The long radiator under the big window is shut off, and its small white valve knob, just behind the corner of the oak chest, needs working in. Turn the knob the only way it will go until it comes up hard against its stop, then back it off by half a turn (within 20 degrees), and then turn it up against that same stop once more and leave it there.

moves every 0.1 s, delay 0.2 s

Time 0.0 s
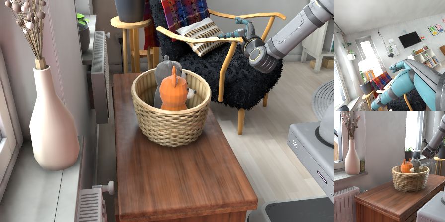C530 R552590541430509571564464568081t513490603i518589604m503590605e620543468

hold
R499500500t506503501i500503499m500501500
Rt531522501i501508497m500508499
Rt549548489i503521488m500519496
Rt544570472i504527481m500530487
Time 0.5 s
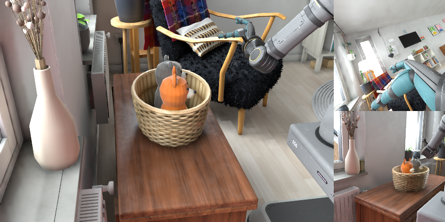C530 R552590541430509571564464568081t516491604i518590604m503590605e620544468

Rt511577460i504523481m500529483
Rt488557467i502514486m500516489
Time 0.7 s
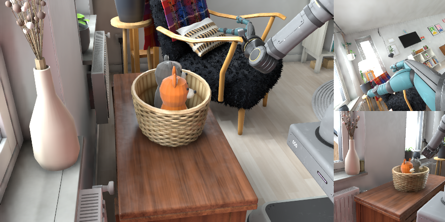C530 R552590541430509571564464568072t552517601i519602598m503603603e620544468

Rt483529484i501503497m500508493
Ri501502498m500502498
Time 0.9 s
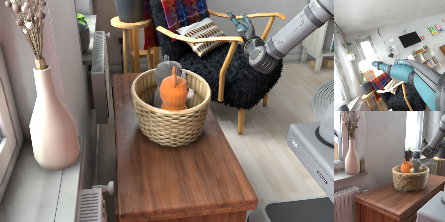C530 R552590541430508571564464568040t566567573i522616586m503622592e620544468

Rt496497506i501494506m500482511
Rt491491511i502484512m501433513
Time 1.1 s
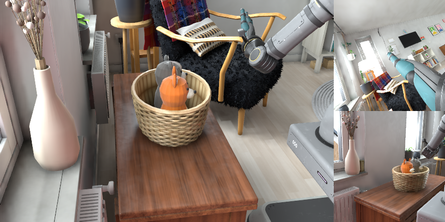C530 R552590541430508571564464568026t553583565i522618585m503625589e620544468

Rt484486513i501477516m501411481
Rt479485509i501481511m501429455
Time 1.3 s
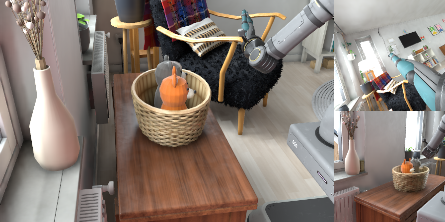C530 R552590541430508571564464568021t551582568i523616587m503616596e620544468

Ri500489506m501469455
Rt491495502i500495502
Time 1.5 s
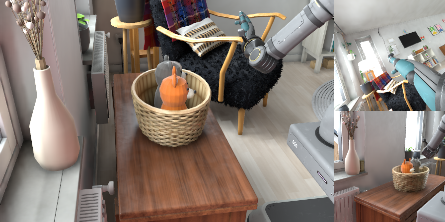C530 R552590541430508571564464568000t540574577i524600598m504547592e620544468

Rt497498501
Rt499499501m500501495
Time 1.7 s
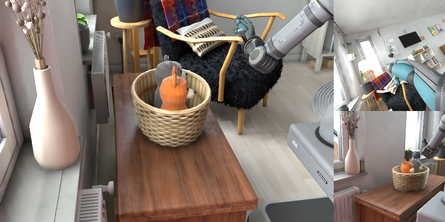C530 R552590541430508571564464568000t530568579i524595601m504533563e620544468

R496500500500499500500t500499500
R483501497499494499500t500499500
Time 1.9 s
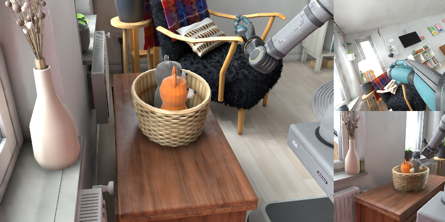C530 R552590541430508571564464568000t527567580i524593602m505533557e620544468

R460503491498485499500
R433506481497475497500
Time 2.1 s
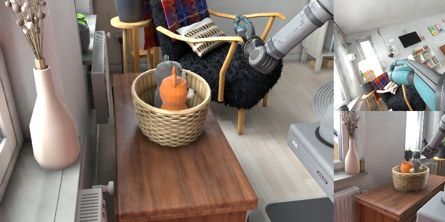C530 R552590541430508571564464568000t527566580i524593602m505534555e620544468

R408511467496465494500
R389519448495456490500
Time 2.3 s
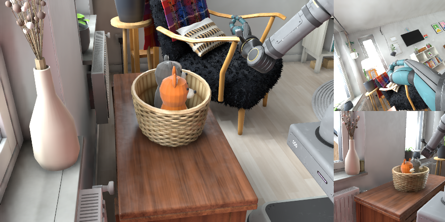C530 R546590540425510566559464573000t527566580i524593602m505534554e618544469

R379531426495449485500
R382546405496445478500e452518501
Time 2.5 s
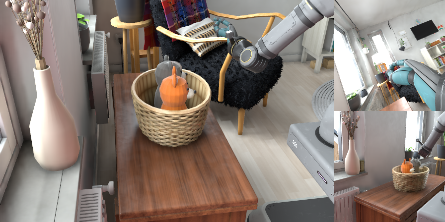C530 R525593532411514544537465586000t527566580i524593602m505534554e610546470

R395561389498444470500e449523496
R416576382502446464500e449528492
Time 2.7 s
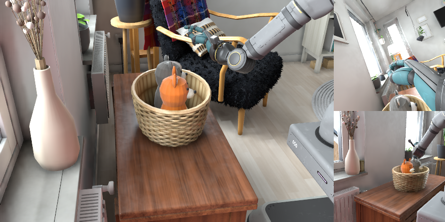C530 R502599517404524513504465594000t527566580i524593602m505534554e601549471

R441587386508452459500e450534489
R465594400515458458500e453538486
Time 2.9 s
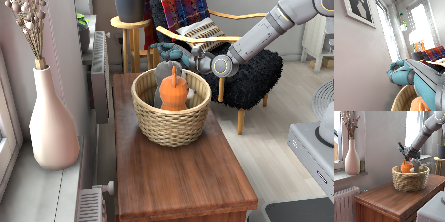C530 R483611495411542480465469589000t527566580i524593602m505534554e591553470

R484593420522466459500e458540484
R496586443527474463500e463541483
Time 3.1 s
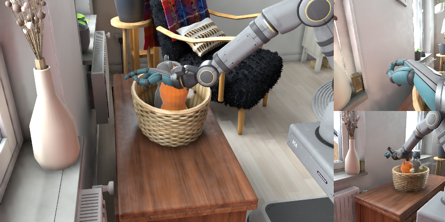C530 R474628474434564460435477572000t527566580i524593602m505534554e583560467

R501574463529481469500e470541482
R502559482530487477500e476538482
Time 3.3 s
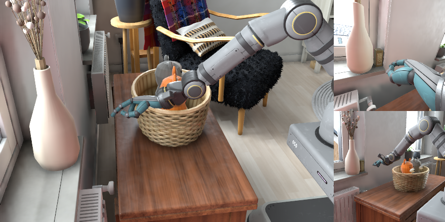C530 R472646460461583460417487554000t527566580i524593602m505534554e575568464

R502544492528491483500e482533484
R501530497523494489500e488526486
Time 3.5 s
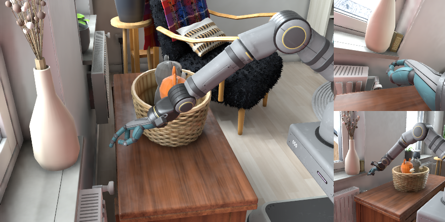C530 R473659454482595473410495542000t527566580i524593602m505534554e571575461

R500518500517497494500e492519489
R500509501510498497500
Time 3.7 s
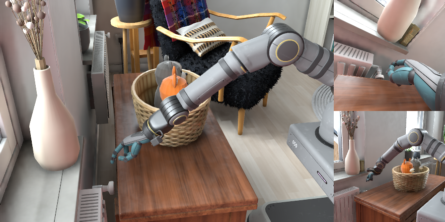C530 R474667453493599489407497536000t527566580i524593602m505534554e568580458

R500503501
R500500500501500500500
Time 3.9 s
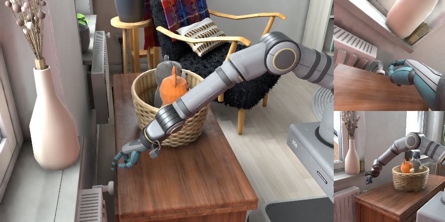C530 R474670454496600499406497535000t527566580i524593602m505534554e567583457

hold
hold
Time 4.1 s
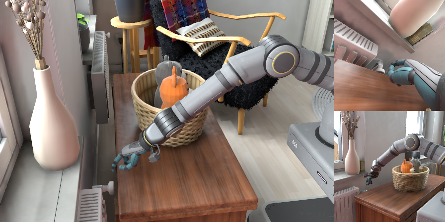C530 R474671454497600501406497534000t527566580i524593602m505534554e567583457

R498505499499495496500
R496509497498491492500
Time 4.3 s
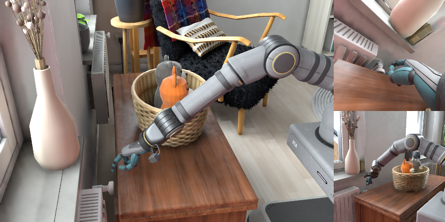C530 R474671454497600501406497534000t527566580i524593602m505534554e567583456

R495513497497488488500
R495512496497487488500
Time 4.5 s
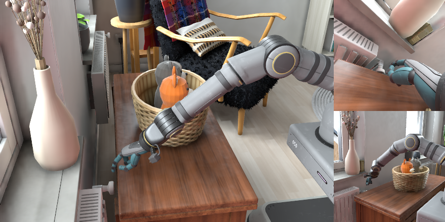C530 R474671454498600501406498533000t527566580i524593602m505534554e567584457

R495513497497487488500
R496514497497488489500
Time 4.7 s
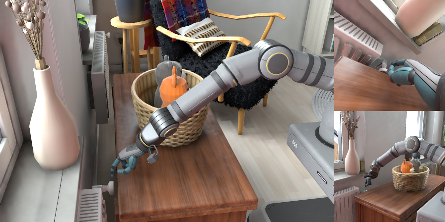C530 R473674453505600500404505526000t527566580i524593602m505534554e565588462

R497517500497492493500
R499519503
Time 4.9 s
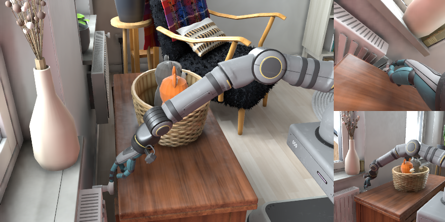C530 R473676452513599499402513518000t527566580i524593602m505534554e563594465

R498515509
R498510513500500500500
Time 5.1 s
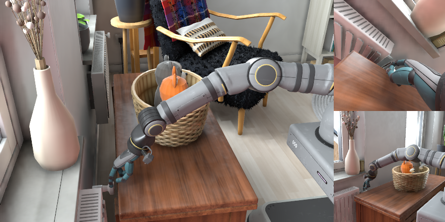C530 R472679452519598498402519511000t527566580i524593602m505534554e562601466

R498502514
R499497513
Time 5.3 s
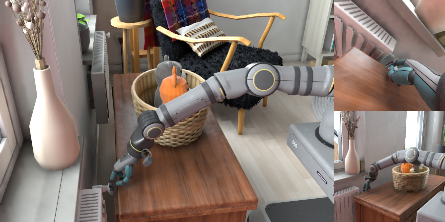C530 R472683454519598498402519510000t527566580i524593602m505534554e561604467

R499496513i498501500
R498496513i495502500
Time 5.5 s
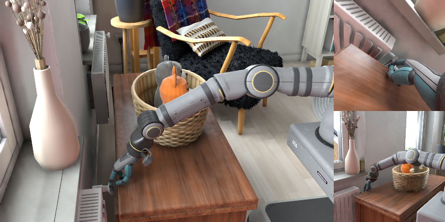C530 R472683455519598497402519509000t527566580i529591602m505534554e561605468

R498499514
R499503514i492503500
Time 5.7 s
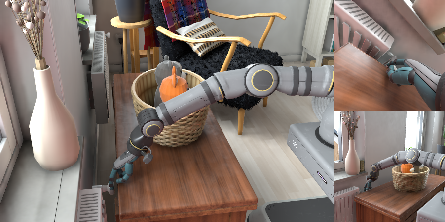C530 R471681457519598497402519509000t527566580i531590602m505534554e561604469

R500508514i491504499
R501513512i491506499
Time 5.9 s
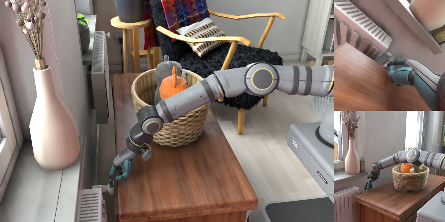C530 R471681458518598497402518509000t527566580i531589603m505534554e561604469

R502514506i493505498
Ri497504498
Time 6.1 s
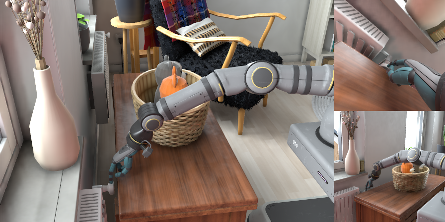C530 R470680461517599497402517509000t527566580i526590603m505534554e562604471

Ri499502499
R501500499i501500500
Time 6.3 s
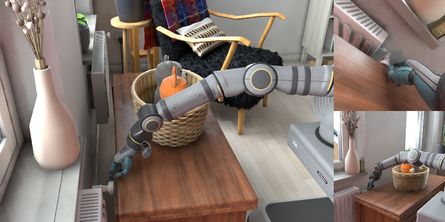C530 R470683463518598497402518510000t527566580i519594601m505534554e561606471

Ri503499501
Ri504498501
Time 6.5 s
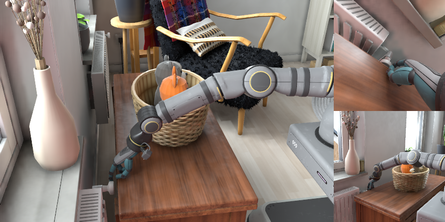C530 R471683462519598498402519511000t527566580i518596600m505534554e561607471

R500500500i504497501
R500498506i505498501
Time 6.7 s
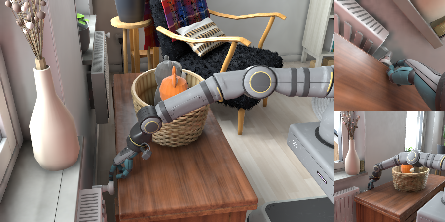C530 R471683462519598498402519511000t527566580i518595601m505534554e561607470

R499494509i505497501
R500488502i504497501
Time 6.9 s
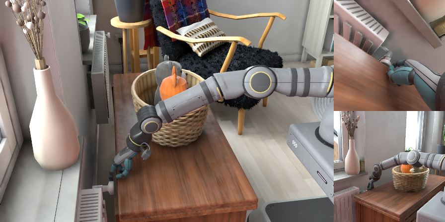C530 R470683463519598498402519511000t527566580i519595601m505534554e561607470

R502484490
R503487480i501500500
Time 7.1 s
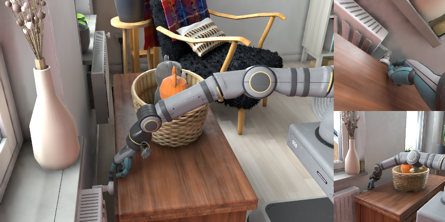C530 R470682464519598498402519510000t527566580i523593602m505534554e561606471

R504494475
R504505475
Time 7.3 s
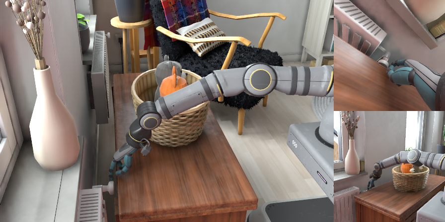C530 R471679462519598498402519510000t527566580i524592602m505534554e562603470

R504513479
R502515492
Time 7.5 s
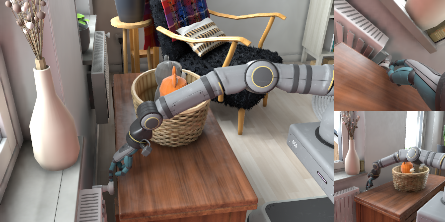C530 R471679457519598498402520510000t527566580i524592602m505534554e562602468

R499510505
R498502512
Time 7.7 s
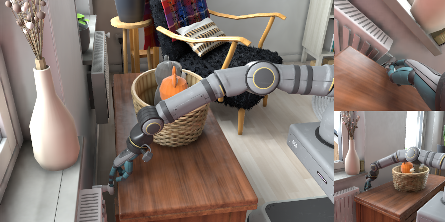C530 R472681454520598498403520510000t527566580i525592602m505534554e561603467

R498497512i498501500
R498495513i497502500
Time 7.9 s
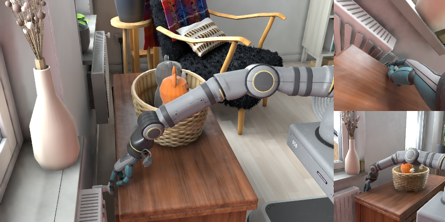C530 R472683454519598498402519510000t527566580i527591602m505534554e561605467

R498496514
R498499515i494503499
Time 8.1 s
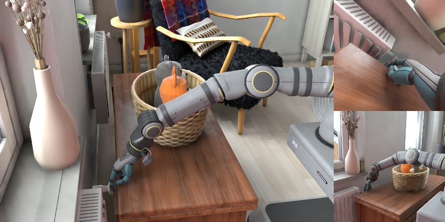C530 R472683455519598498402519509000t527566580i529590602m505534554e561604468

R499503515i492504499
R499508514i491504499
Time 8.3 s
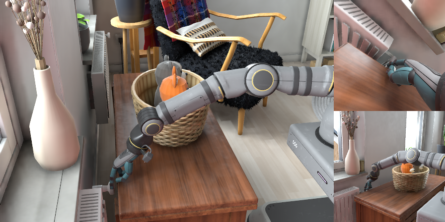C530 R471681457519598497402519509000t527566580i531589603m505534554e561604469

R500512513i490506498
R502514507i493506498
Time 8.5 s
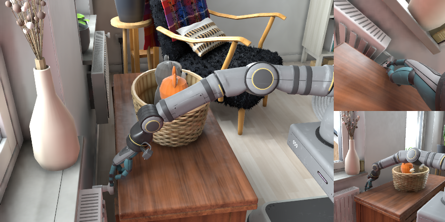C530 R471680459518598497402518509000t527566580i531588603m505534554e561604470

Ri495506498
R503504500i497502499
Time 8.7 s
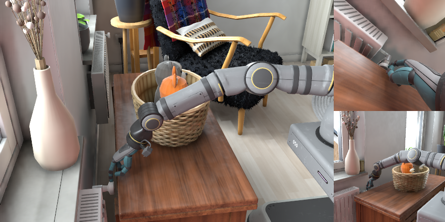C530 R470681462517599497402517510000t527566580i522593602m505534554e561606471

Ri501500500
R501501500
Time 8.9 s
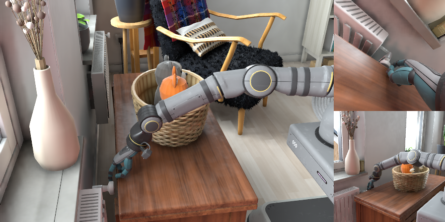C530 R470683462518598498402518510000t527566580i518596601m505534554e561606470

Ri503499501
Ri504498501
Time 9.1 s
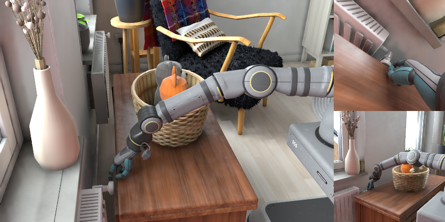C530 R471683462519598498402519511000t527566580i518596600m505534554e561606470

R501500499i504497501
R501498497i505496501
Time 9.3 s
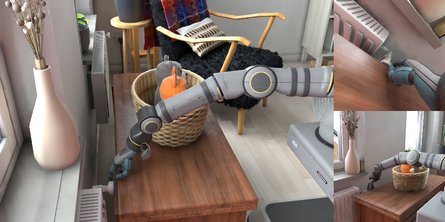C530 R471683462519598498402519511000t527566580i518596600m505534554e561607470

R501495494i505496502
R502494491i506496502
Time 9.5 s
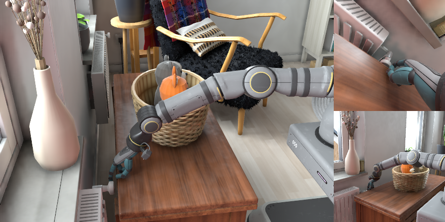C530 R471683462519598498402519511000t527566580i519596600m505534554e561606470

R502496489
R503500488i506495502
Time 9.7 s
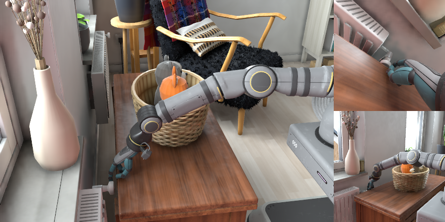C530 R471683462519598498402519511000t527566580i519595600m505534554e561606470

R503504488i506494502
R503508489i505494502
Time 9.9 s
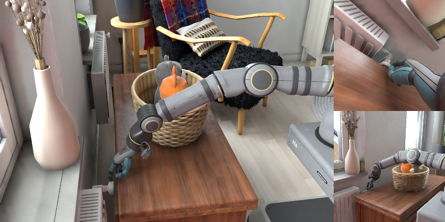C530 R471681460518598498402518511000t527566580i521595601m505534554e561604469

R504511491i504495502
R503510495
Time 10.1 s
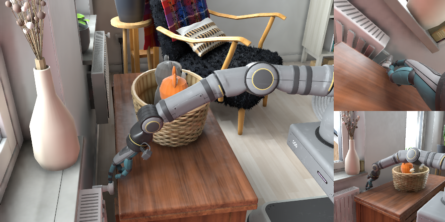C530 R471681458517598498402518511000t527566580i525593602m505534554e561603468

hold
Ri497497501
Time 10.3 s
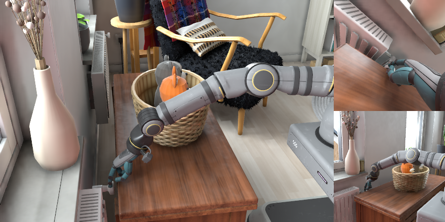C530 R471682456518598498402518510000t527566580i529592602m505534554e561604468

Ri496498501
Ri495498501
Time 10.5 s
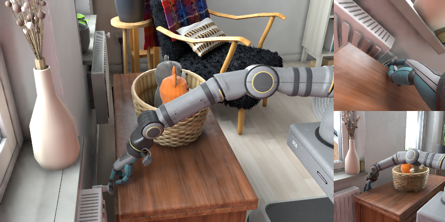C530 R471683455519598498402519510000t527566580i530592602m505534554e561605467

R502501501i494497501
R502498496
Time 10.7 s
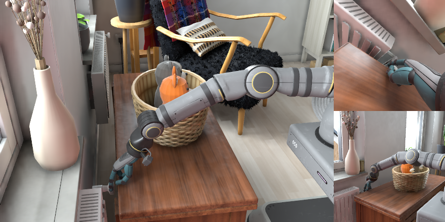C530 R471683455519598498402519510000t527566580i530592602m505534554e561605467

R503495492i494496501
R502490497i494496501
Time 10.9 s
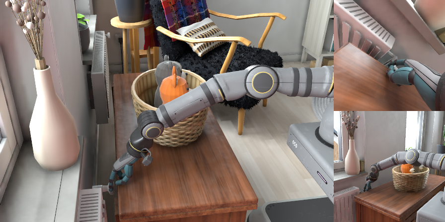C530 R471683455519598498402519510000t527566580i529593602m505534554e561605467

R500487506i498500500
R499493511i500503499
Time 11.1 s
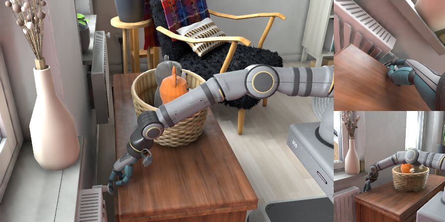C530 R472683454519598498402519510000t527566580i525591602m505534554e561604467

R499501508i502503499
R499509503
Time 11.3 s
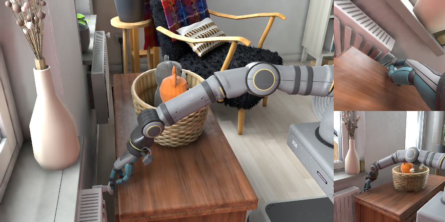C530 R472680455519598498402519510000t527566580i523590602m505534554e562602468

R500511500i501500500
hold
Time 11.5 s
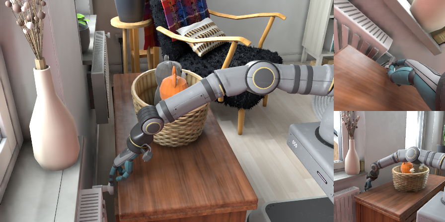C530 R472680456519598498402519510000t527566580i524591602m505534554e561603468

R501507502
R500503503i497502500
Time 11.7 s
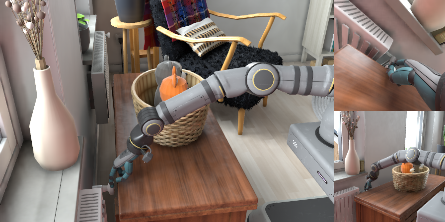C530 R472682455519598498402519510000t527566580i527589602m505534554e561604467

Ri497503500
Ri496504499
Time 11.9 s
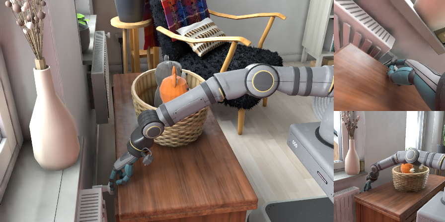C530 R472683455519598498402519509000t527566580i528589602m505534554e561604467

Ri495505499
R500498505i495506498
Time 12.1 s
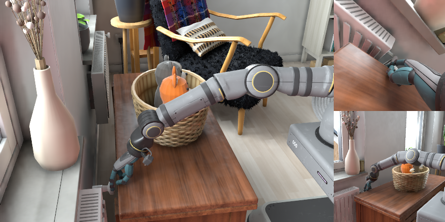C530 R472683455519598498402519509000t527566580i528589603m505534554e561604467

R499495508i494507498
R498494512i493507498
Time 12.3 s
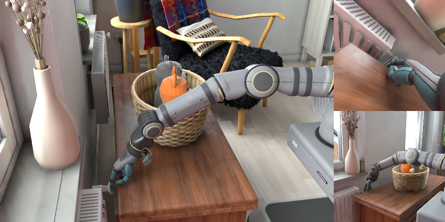C530 R472683455519598498402519509000t527566580i528589603m505534554e561604467

R498496514
R498500515i492507497
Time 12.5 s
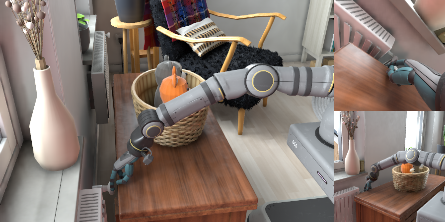C530 R472682456519598498402519509000t527566580i528589603m505534554e561604468

R499505514i491507498
R499510513i491508497
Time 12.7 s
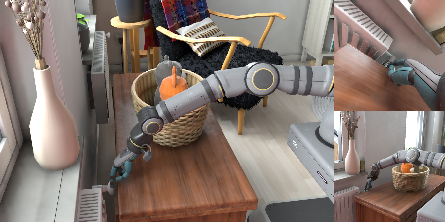C530 R471680457519598497402519509000t527566580i528588603m505534554e561603469

R500512511i495507497
R499505512
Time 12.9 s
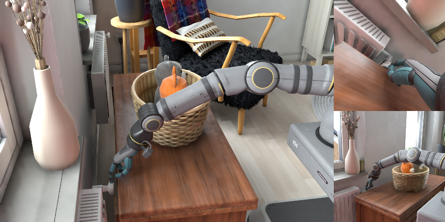C530 R471680460518598498402518509000t527566580i521593602m505534554e561604470

R499497512i501501499
R500488502i503497501
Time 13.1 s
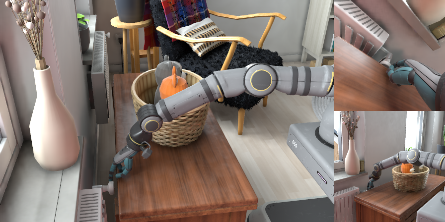C530 R470683462519598498402519510000t527566580i517597600m505534554e561606470

R502484488i505495502
R504488476i505496502
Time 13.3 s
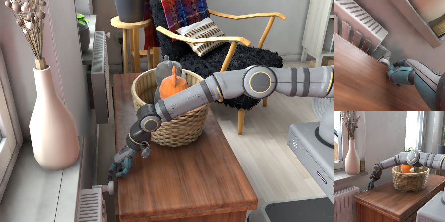C530 R470682464519598498402519510000t527566580i518598600m505534554e561607471

R504497474i504497501
R503505483
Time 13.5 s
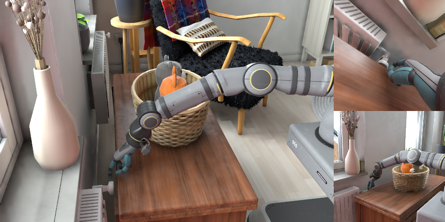C530 R471679461519598498402519510000t527566580i521594601m505534554e562602470

R501507495
R499506507
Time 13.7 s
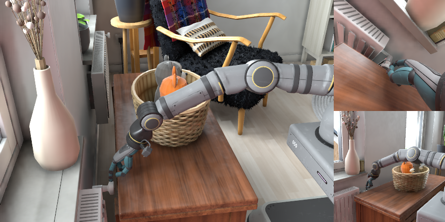C530 R471679457519598498402519510000t527566580i524593602m505534554e562602468

R498504512
R498505514i499500500
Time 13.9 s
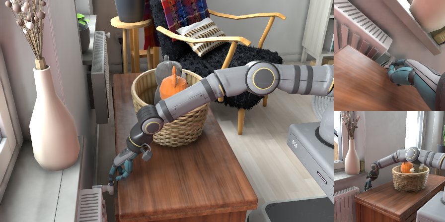C530 R472680456519598498402519510000t527566580i524592602m505534554e561603468

R499507513i498502500
R500510510i498503500
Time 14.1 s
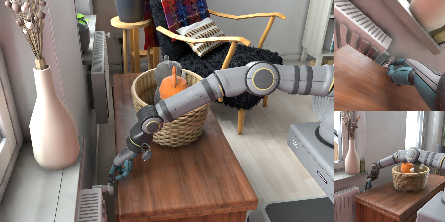C530 R471680457519598498402519510000t527566580i526590602m505534554e561603468

R501512509i498504499
R501512512
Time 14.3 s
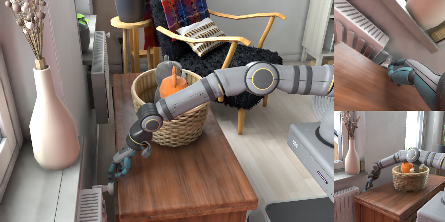C530 R470680460517598498402517510000t527566580i525589603m505534554e561604470

R500507513i501503499
R500495515i501501500
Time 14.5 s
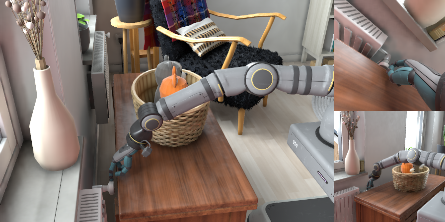C530 R470682462518598498402518511000t527566580i522593602m505534554e561606470

R499487513i502500500
R499488509i502498500
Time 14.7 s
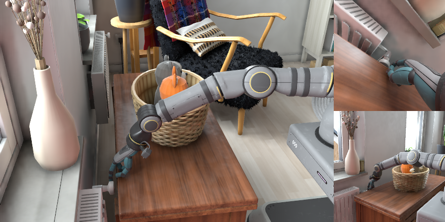C530 R470683464519598498402519511000t527566580i522594601m505534554e561607471

hold
hold
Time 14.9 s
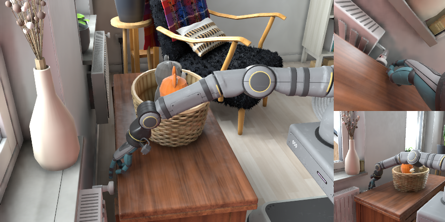C530 R470680467519598498402519510000t527566580i523594602m505534554e562606472

hold
R502486500
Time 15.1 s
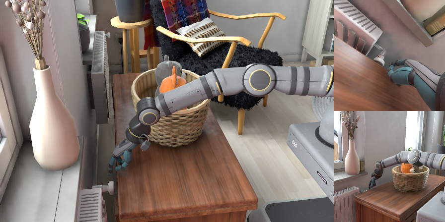C530 R470680468519598498402519510000t527566580i524592602m505534554e562606472

R504471499e505472509
R511457494
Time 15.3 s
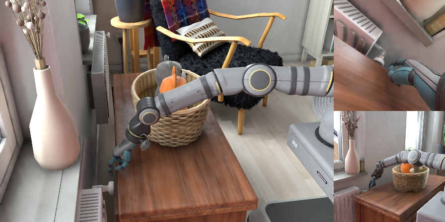C530 R470680468519598498402520510000t527566580i524592602m505534554e562605472

R518453488
R529454482
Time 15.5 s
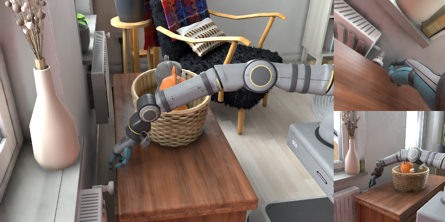C530 R470675468519598498402519511000t527566580i524592602m505534554e562601473

R536459480
R537469481
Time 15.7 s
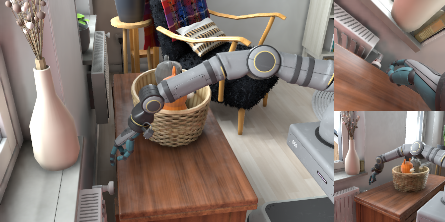C530 R474665465519598498402519510000t527566580i524592602m505534554e566586475

R531479484
R519489490
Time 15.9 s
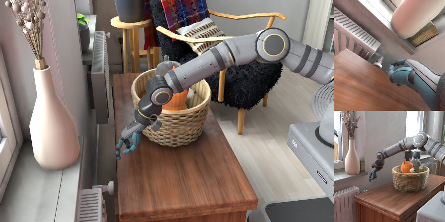C530 R479659462519598498402519510000t527566580i524592602m505534554e569580475

R509495495
hold
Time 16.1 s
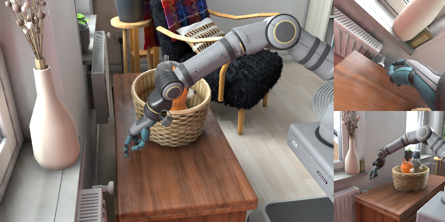C530 R486654458519598498402519510000t527566580i524592602m505534554e574571474

hold
hold
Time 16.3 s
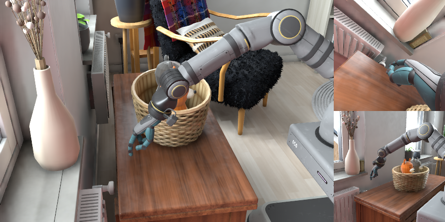C530 R488654458519598498402519510000t527566580i524592602m505534554e574570474

hold
Rt500494507i499500501m500499504
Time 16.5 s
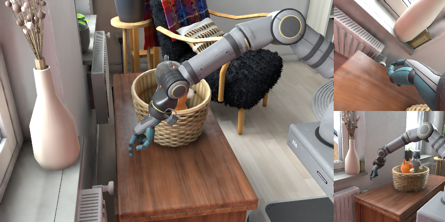C530 R488654458519598498402519510000t527566580i524592602m505534554e574570474

Rt498477519i497499502m500500520
Rt492448526i495497502m499522544
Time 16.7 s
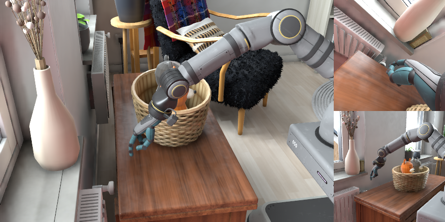C530 R488654458519598498402520510000t527566580i524592602m505534554e574570474

Rt488439519i494497502m499550546
Rt488445507
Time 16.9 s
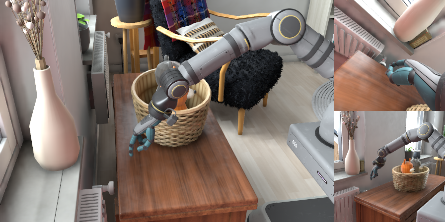C530 R488654458519598498402520510000t527560586i524593602m505532559e574570474

Rt491465498m500534510
Rm500518500
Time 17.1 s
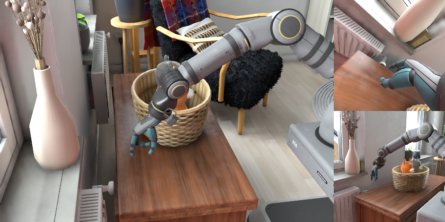C530 R488654458519598498402520510048t520515607i519590604m504561602e574570474

Rm500510500
Rt499497499
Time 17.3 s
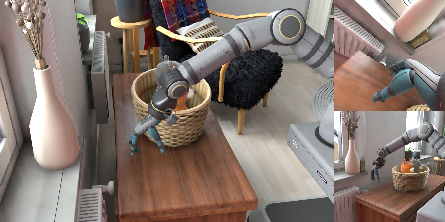C530 R488654458519598498402520510079t514494605i518590604m504581606e574570474

hold
hold
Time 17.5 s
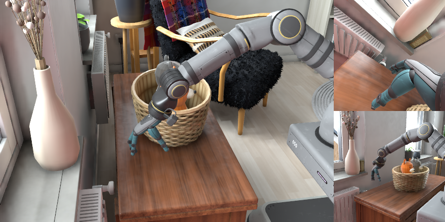C530 R488654458519598498402520510081t513490604i518590604m504588606e574570474

hold
hold
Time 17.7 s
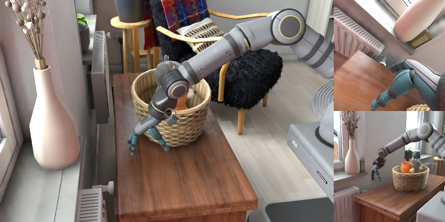C530 R488654458519598498402520510081t513490603i518590604m504589606e574570474

hold
hold
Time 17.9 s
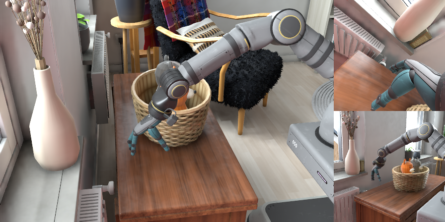C530 R488654458519598498402520510081t513490603i518590604m504589606e574570474

hold
hold
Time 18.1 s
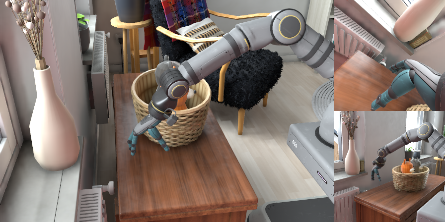C530 R488654458519598498402520510081t513490603i518590604m504589606e574570474

hold
hold
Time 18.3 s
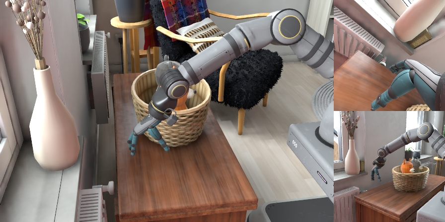C530 R488654458519598498402520510081t513490603i518590604m504589606e574570474

hold
hold
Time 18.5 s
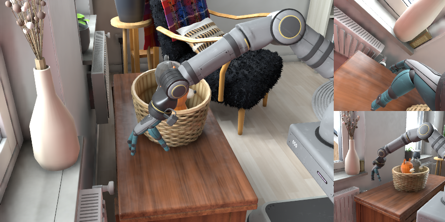C530 R488654458519598498402520510081t513490603i518590604m504589606e574570474

hold
hold
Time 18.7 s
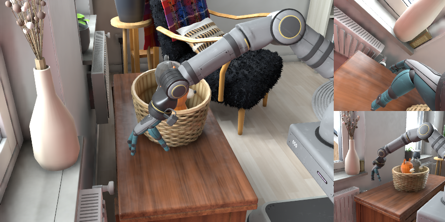C530 R488654458519598498402520510081t513490603i518590604m504589606e574570474

done
